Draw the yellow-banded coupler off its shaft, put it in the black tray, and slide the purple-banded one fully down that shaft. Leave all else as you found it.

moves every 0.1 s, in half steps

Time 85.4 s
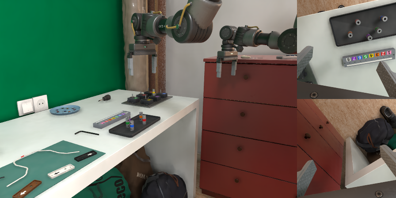C514 R602546548500600500418500443110e648503487 L493535501500600500418500443110e534490436

hold
B501500503
B505500512
B510500524
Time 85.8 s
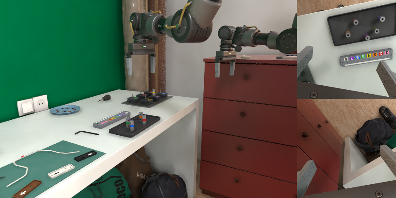C514 R598546548500600500419500441110e647503487 L491535499500600500419500441110e533490435

L496502500 B514500536
R494502501 B518501546
B522501554
R496498497 L498500496 B525501562
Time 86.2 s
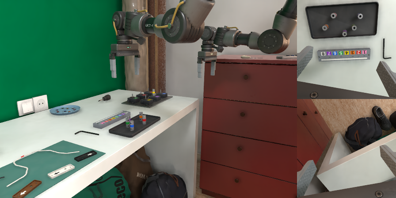C514 R572546549500600500428500430110e631502496 L473535485500600500429500430110e525490428

B527502569
R497500499 B529502574
B531502575
B531502575
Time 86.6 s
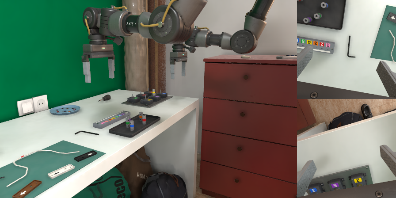C514 R533546543500600500446500416110e604502504 L452535458500600500446500416110e516490415

B530502576
B528502571
B527502566
B525502561
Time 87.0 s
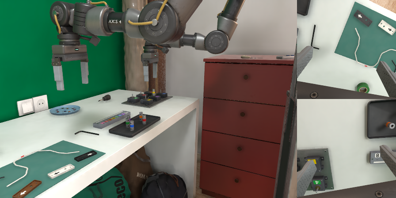C514 R499546529500600500466500406110e575502507 L437535428500600500466500406110e509490400

B521501552
R503500501 B517501542
B513501533
L504498503 B509501522
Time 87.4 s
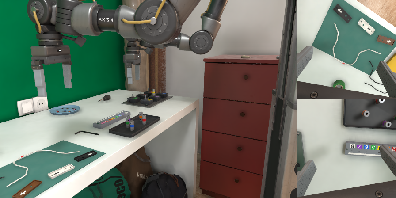C514 R481546518500600500477500403110e558502505 L432535411500600500477500403110e507490390

R504498503 B504501510
L502498504
hold
hold
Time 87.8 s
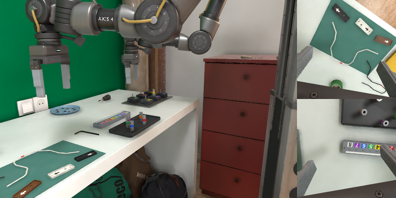C514 R480546518500600500478500402110e556502505 L432535410500600500478500402110e506490389

hold
hold
B500500500
hold
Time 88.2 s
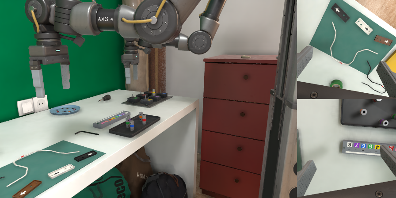C514 R480546518500600500478500402110e556503504 L432535410500600500478500402110e506490389

Re494498489
hold
R501500502500500500460e491496487 L500500500
R506502515500500500460
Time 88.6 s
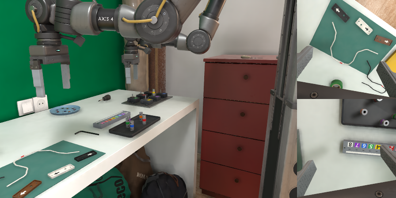C514 R480546518500600500478500402110e554502502 L432535410500600500478500402110e506490389

R513504532500500500460
R523508560500500500460
R532510585500500500460
R537510598500500500460
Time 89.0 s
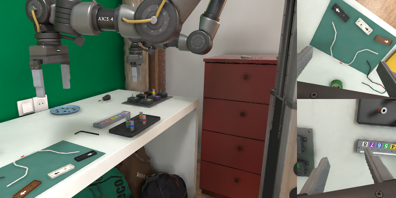C514 R486548532500600500478500402053e556503505 L432535410500600500478500402110e506490389

R539510602500500500472e502500529
R539510602e497498533
R539510602
R539510602
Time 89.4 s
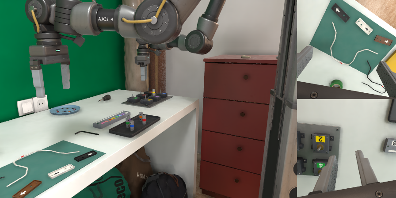C514 R494550554500600500478499402032e557502512 L432535410500600500478500402110e506490389

R539512602
R537512603
R537512603
R538518600
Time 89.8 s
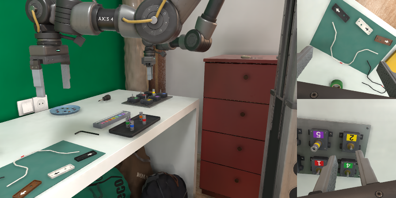C514 R502553576500600499478499402032e558500524 L432535410500600500478500402110e506490389

R538528596
R532538581
R525542564
R514538538
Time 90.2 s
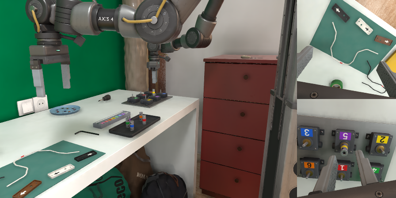C514 R509561592500600499478499402032e561496538 L432535410500600500478500402110e506490389

R504530516
R501518502
hold
hold
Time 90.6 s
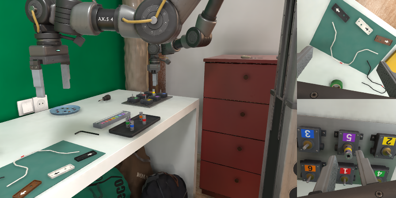C514 R509565593500600500478500402032e562495541 L432535410500600500478500402110e506490389

hold
R494510501
R488520502
R488520502
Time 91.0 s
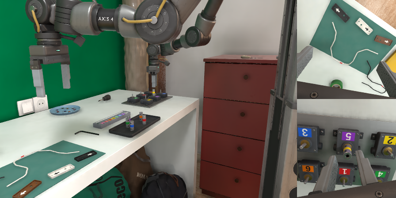C514 R508567593500600500478500402032e562494543 L432535410500600500478500402110e506490389

R489518501
R496518500
R500520500
R500524500
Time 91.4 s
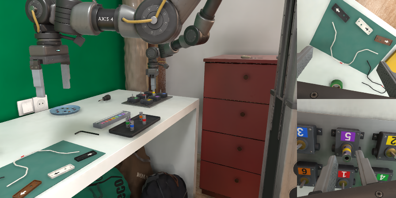C514 R507572593500600500478500402032e560493545 L432535410500600500478500402110e506490389

R500528500
R500524500
R500516500
R500506500
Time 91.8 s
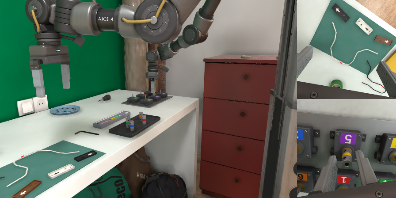C514 R507576593500600500478500402032e559492546 L432535410500600500478500402110e506490389

hold
hold
R500500500500500500468
hold
hold
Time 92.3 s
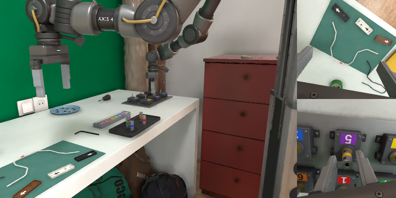C514 R507576593500600500478500402025e559491546 L432535410500600500478500402110e506490389

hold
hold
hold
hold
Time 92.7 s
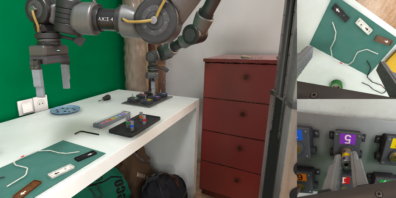C514 R507576593500600500478500402015e559491546 L432535410500600500478500402110e506490389

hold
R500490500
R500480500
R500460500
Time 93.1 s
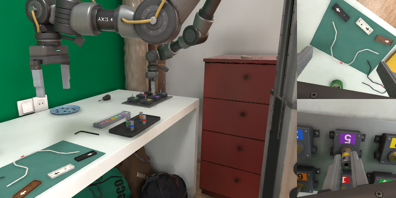C514 R507575593500600499478499402015e560492546 L432535411500600500478500402110e506490389

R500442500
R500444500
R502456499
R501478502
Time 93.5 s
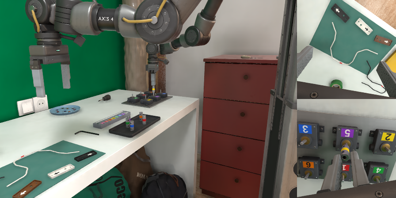C514 R507564593500600500478500402012e561494543 L432535410500600500478500402110e506490389

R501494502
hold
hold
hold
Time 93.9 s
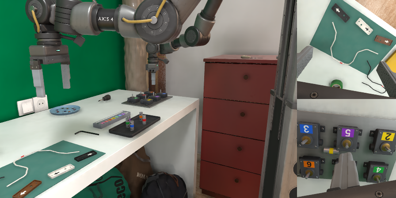C514 R507564593500600500478500402000e561494542 L432535410500600500478500402110e506490389

hold
hold
R499500507500486500527
R499498512500472500500
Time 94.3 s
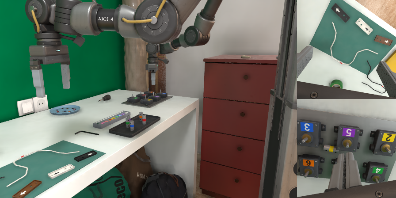C514 R507564594500600500485500401009e561494543 L432535410500600500478500402110e506490389

R500494513500466500500
R500496513500464500500
R500496516500464500500
R501496515500464500500
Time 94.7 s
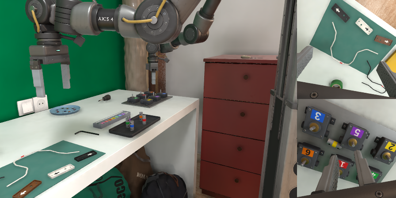C514 R507563597500600500511500401027e560491548 L432535410500600500478500402110e506490389

R500496513500464500500
R500496513500464500500
R499496514500464500500
R500496516500464500500
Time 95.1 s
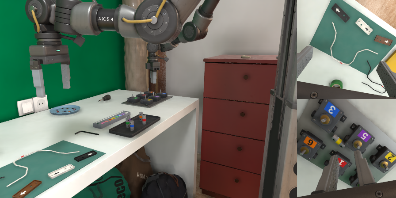C514 R507562600500600500537500407027e560487553 L432535410500600500478500402110e506490389

R501496515498466501500
R500496513498466501500
R499496514500464500500
R501496515500464500500
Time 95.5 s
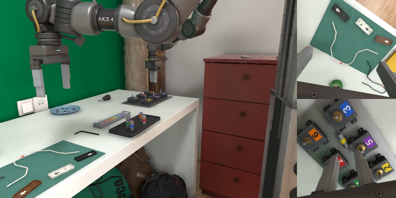C514 R507562603500600500560500420027e559483558 L432535410500600500478500402110e506490389

R500494516500464500500
R499496514500464500500
R500496513500466500500
R499496512500470500500
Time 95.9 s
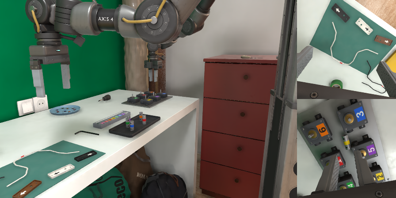C514 R507561607500600500579500438027e557478563 L432535410500600500478500402110e506490389

R499498507500482500500
hold
R500498500
hold
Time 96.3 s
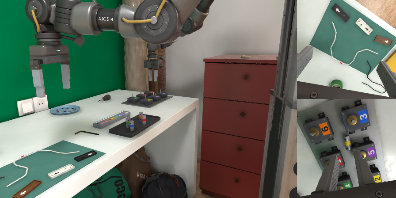C514 R507561607500600500582500442027e557477564 L432535410500600500478500402110e506490389

R502500499
R500510500e504512498 L500508500e500510500
R500524500e501528497 L500524500e500524500
R500540500e502538499 L500540500e500538500
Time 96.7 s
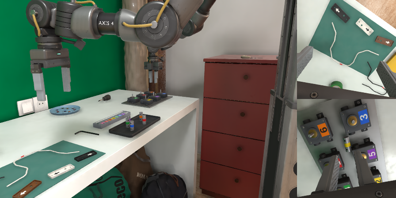C514 R507564607500600500581500442027e557480564 L432539410500600500478500402110e506492389

R500550500e498542501 L500552500e502544499
R500552500e498542501 L500552500e502544499
R500548500e498542501 L500548500e500544500
R498542501e500544500 L500542500e500542500
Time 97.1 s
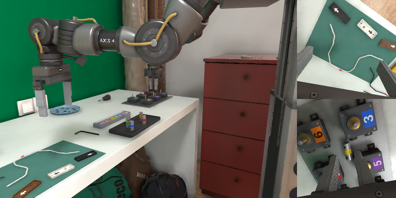C514 R507575607500600500582500442027e556488564 L432550410500600500478500402110e506502389

R500538500e502544499 L502540499e500542500
R500532500e504544500 L502532499e500542500
R500518500e505532502 L499518498e498530501
hold
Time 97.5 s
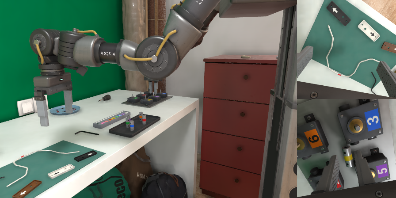C514 R507581607500600500582500442027e557497564 L432555410500600500478500402110e506510389

hold
hold
hold
R500512500
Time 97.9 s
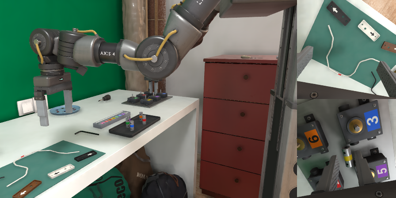C514 R507581607500600500581500442027e557497564 L432555410500600500478500402110e506510389

R500522500
R502528499
R502526499
R500520500501500502500
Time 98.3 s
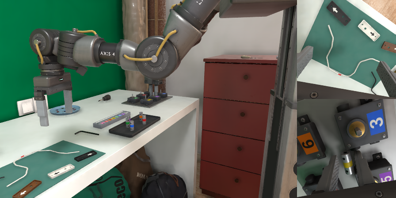C514 R507586607500600500582499442027e555496564 L432555410500600500478500402110e506510389

R500512500
hold
R500502500
R500500500500500500473
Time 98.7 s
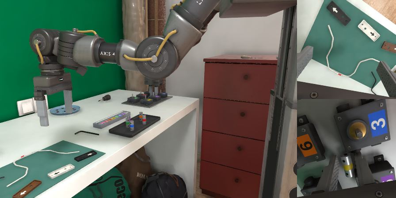C514 R507588607500600500582500442027e555496563 L432555410500600500478500402110e506510389

hold
hold
hold
hold
hold
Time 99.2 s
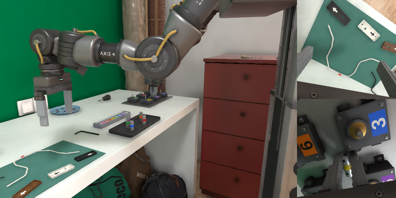C514 R507588607500600500582500442015e554496564 L432555410500600500478500402110e506510389

R500500500e502508492
Re507522480
Re509532470
Re507532467
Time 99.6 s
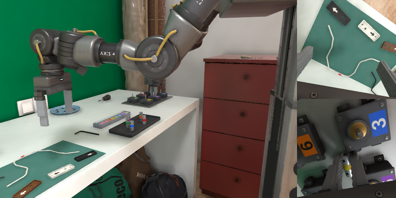C514 R507588607500600499582500442015e555500560 L432555410500600500478500402110e506510389

Re502528465
R500500500502500499500e498524467
Re495520469
Re489516472
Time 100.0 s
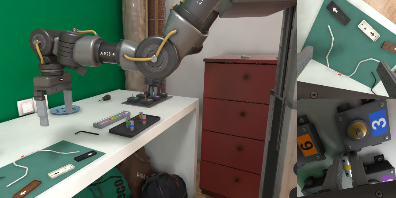C514 R507588607500600500582500442015e555505553 L432555410500600500478500402110e506510389

R500492500e490514473
R500476500
R499452498
R500422496
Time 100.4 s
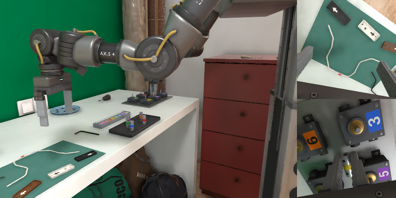C514 R507580607500600500582500442015e555508549 L432555410500600500478500402110e506510389

R498412476
R496434438
R495466405
R496488391499498498500 L500500500
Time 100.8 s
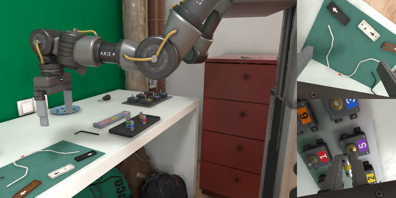C514 R506568593500600501582501442015e558516537 L432555410500600500478500402110e506510389

R497500384
R496504382
R497504384498498501500
R497502384498496501500
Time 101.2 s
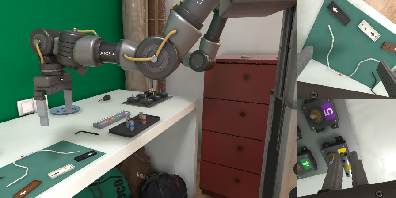C514 R505569569500600501582501443015e563523521 L432555410500600500478500402110e506510389

R496502386
R495502385499498498500
R497502384e535512456
R496502386498498501500
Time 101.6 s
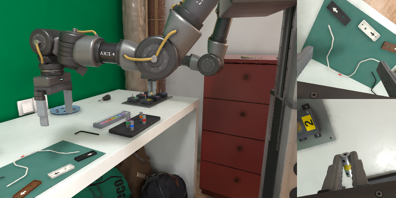C514 R504569547500600501583500444015e570527509 L432555410500600500478500402110e506510389

R497502384
R496502386500498500500
R497502384
R497502388497498499500
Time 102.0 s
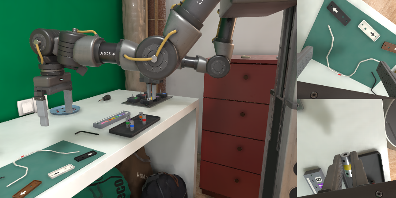C514 R503569523500600501584501445015e577528503 L432555410500600500478500402110e506510389

R495510394
R496530416
R498542442500498500500
R499540473
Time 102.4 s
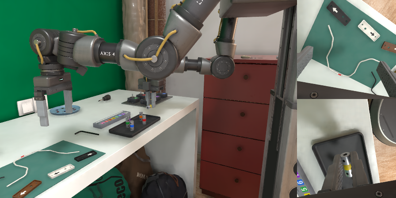C514 R502575504500600501584500446015e579528500 L432555410500600500478500402110e506510389

R500530491
hold
hold
hold
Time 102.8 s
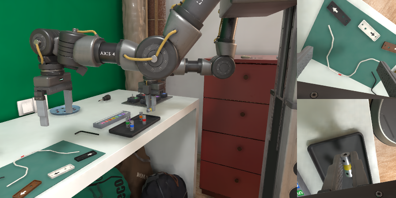C514 R502578503500600500584500446015e579528500 L432555410500600500478500402110e506510389

R500512500
R500524500
R501532502
R501536502
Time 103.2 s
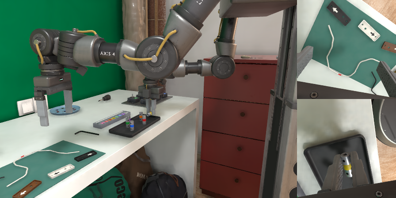C514 R502584503500600500584500446015e579528501 L432555410500600500478500402110e506510389

R500532500
R500520500
R500512500
R500508500
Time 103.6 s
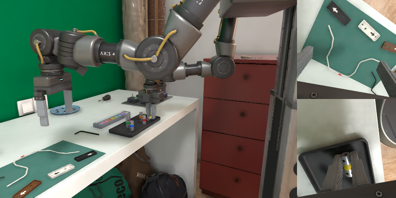C514 R502588503500600500584500446015e579528501 L432555410500600500478500402110e506510389

hold
R500502500
hold
hold
R500500500
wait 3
R500500500500500500517
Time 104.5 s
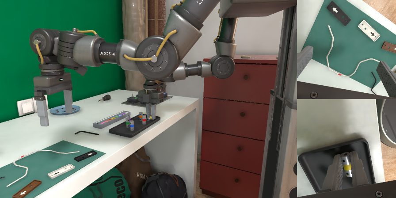C514 R502588503500600500584500446015e579528501 L432555410500600500478500402110e506510389

hold
hold
hold
hold
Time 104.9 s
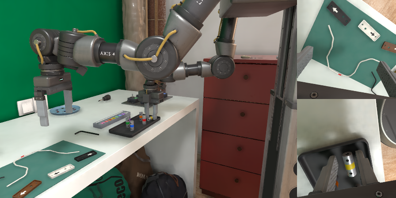C514 R502588503500600500585500447032e579528501 L432555410500600500478500402110e506510389

hold
R500486500
R500470500
R499444498
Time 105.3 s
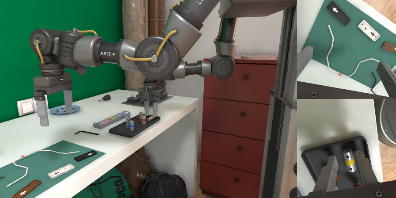C514 R502584503500600500585500447032e579528501 L432555410500600500478500402110e506510389

R493426495
R466440479
R439466462
R423490453
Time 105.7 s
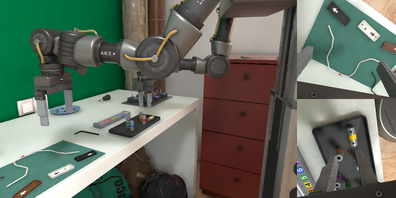C514 R493573498500600500584500446032e572527499 L432555410500600500478500402110e506510389

R420504452
R430508458
R444504464
R461502473
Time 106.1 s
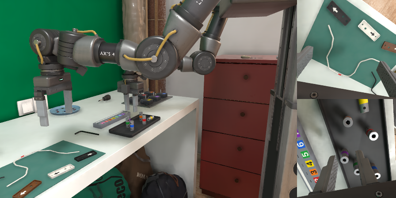C514 R479575490500600500585500447032e557523498 L432555410500600500478500402110e506510389

R474502485
R486502491
hold
hold
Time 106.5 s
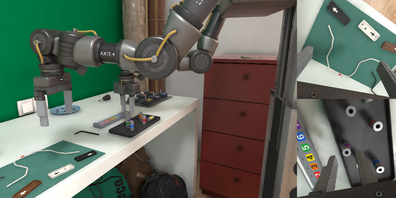C514 R476575488500600500584500447032e553522497 L432555410500600500478500402110e506510389

hold
R503510501
R504524503
R502536504
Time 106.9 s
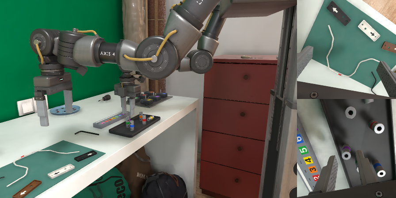C514 R476578489500600500584500447032e554522497 L432555410500600500478500402110e506510389

R501538502
R500532500
R500520500
R500508500
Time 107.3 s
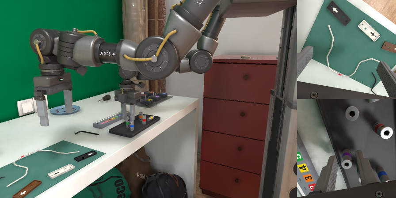C514 R476584489500600500585500447032e553522498 L432555410500600500478500402110e506510389

hold
hold
R500500500500500500468
hold
R500500500
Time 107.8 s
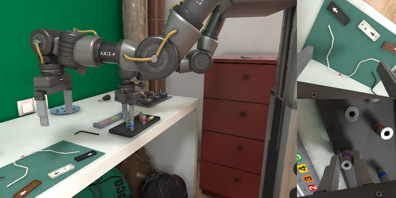C514 R476584489500600500584500447016e553522498 L432555410500600500478500402110e506510389

hold
hold
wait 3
R500482500
R500462500
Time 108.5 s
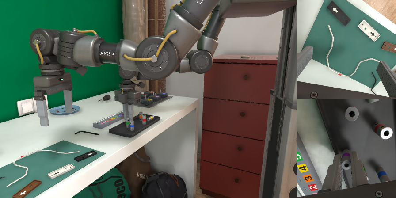C514 R476583489500600500584500447015e554522498 L432555410500600500478500402110e506510389

R501434502500502500500
R505414509500506500500
R510416536500514500500
R519438565499520498500
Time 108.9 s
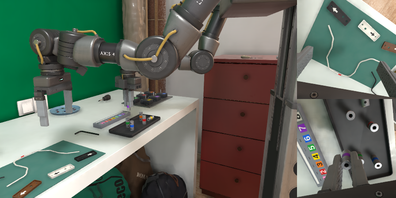C514 R477567492499600500582501442015e555522497 L432555410500600500478500402110e506510389

R523464590499524498500
R527488601500524500500
R530500607502524499500
R529500605502524499500
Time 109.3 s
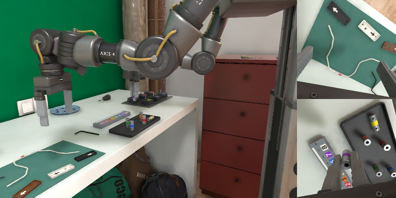C514 R483563512500600499570500429015e559524503 L432555410500600500478500402110e506510389

R527498606502524499500
R529500605500524500500
R529500605500524500500
R529500605502524499500
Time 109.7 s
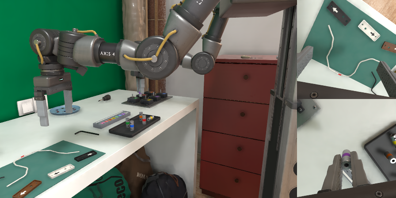C514 R490563534500600499557500418015e562524509 L432555410500600500478500402110e506510389

R530500607502524499500
R529500605502524499500
R528500603502524499500
R528498603500524500500
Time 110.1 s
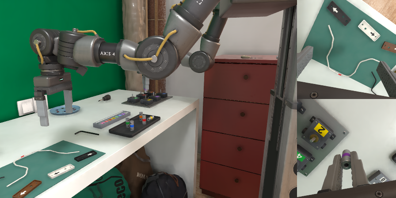C514 R496563557500600500541500409015e562523517 L432555410500600500478500402110e506510389

R529498605501524502500
R528500603503522501500
R526498604502516499500
R527500601500510500500
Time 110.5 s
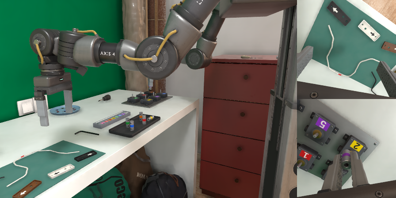C514 R503563579500600500526500404015e560520527 L432555410500600500478500402110e506510389

R523512585
R519524565
R510526536
R504524512
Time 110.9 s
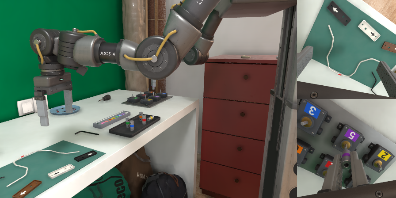C514 R507567593500600499524499403015e558517535 L432555410500600500478500402110e506510389

R502514499
hold
hold
R500500500
hold
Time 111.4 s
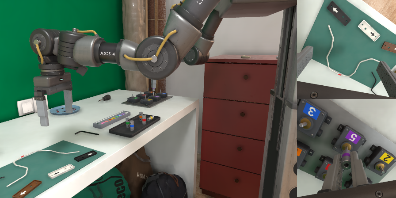C514 R507569593500600500525500403015e559517535 L432555410500600500478500402110e506510389

R500504500
R499508498
R499510498
R500510500
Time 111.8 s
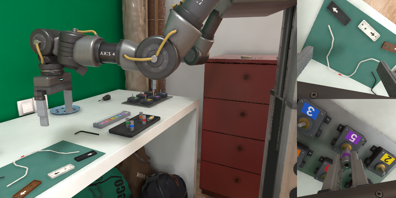C514 R507571593500600500525500403015e559517535 L432555410500600500478500402110e506510389

R500506500
R500504500
R500506500
R500506500
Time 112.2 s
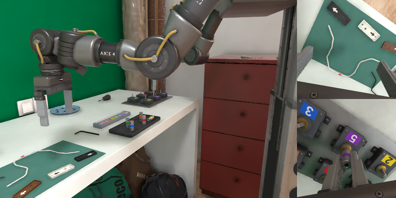C514 R507572593500600500525500403015e558517535 L432555410500600500478500402110e506510389

R500506500
R500508500
R500510500
R500510500
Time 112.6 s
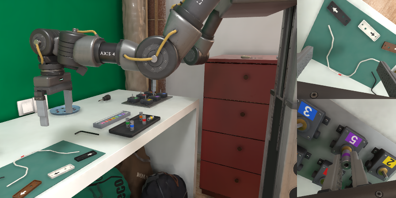C514 R507574593500600500525500403015e558517535 L432555410500600500478500402110e506510389

R500510500
R500510500
R500510500
R500510500
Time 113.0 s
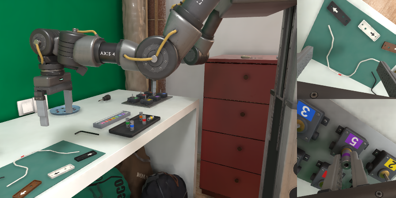C514 R507576593500600500525500403015e558517535 L432555410500600500478500402110e506510389

hold
hold
hold
R498502501
hold
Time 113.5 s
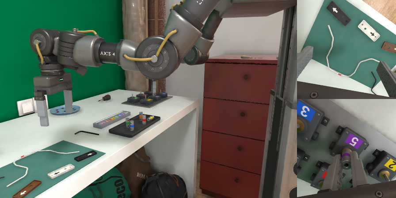C514 R507576593500600500525500403015e558517535 L432555410500600500478500402110e506510389

hold
hold
R500500500
L500500500
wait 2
R500500500500500500527
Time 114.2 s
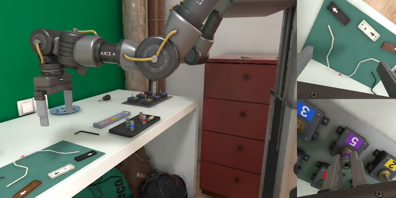C514 R507576593500600500525500403015e558517535 L432555410500600500478500402110e506510389

hold
hold
hold
R500500500
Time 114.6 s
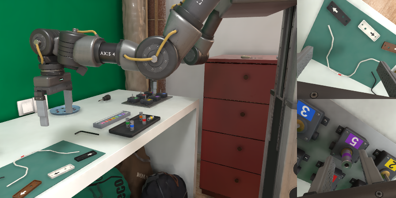C514 R507576593500600500525500403042e558517535 L432555410500600500478500402110e506510389

hold
R500498500
R500486500
R500468500
R500440500
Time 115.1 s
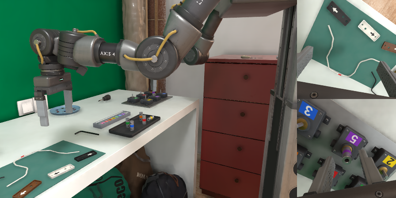C514 R507572593500600500525500403042e558517535 L432555410500600500478500402110e506510389

R500416500
R500412500
R502420499
R500442500
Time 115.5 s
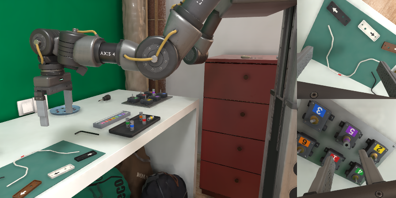C514 R507556593499600500525500403042e557516536 L432555410500600500478500402110e506510389

R500462500
R500482500
hold
hold
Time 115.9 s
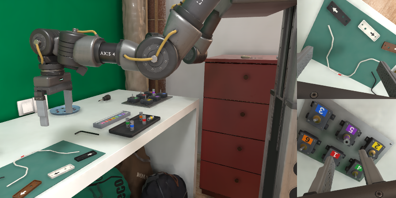C514 R507551593500600500525500403042e557515537 L432555410500600500478500402110e506510389

hold
hold
hold
hold
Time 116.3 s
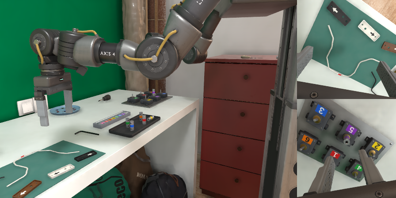C514 R507551593500600500525500403042e557515537 L432555410500600500478500402110e506510389

hold
hold
hold
hold
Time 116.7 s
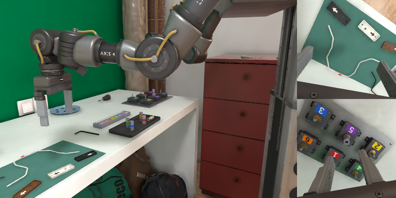C514 R507551593500600500525500403042e557515537 L432555410500600500478500402110e506510389

done
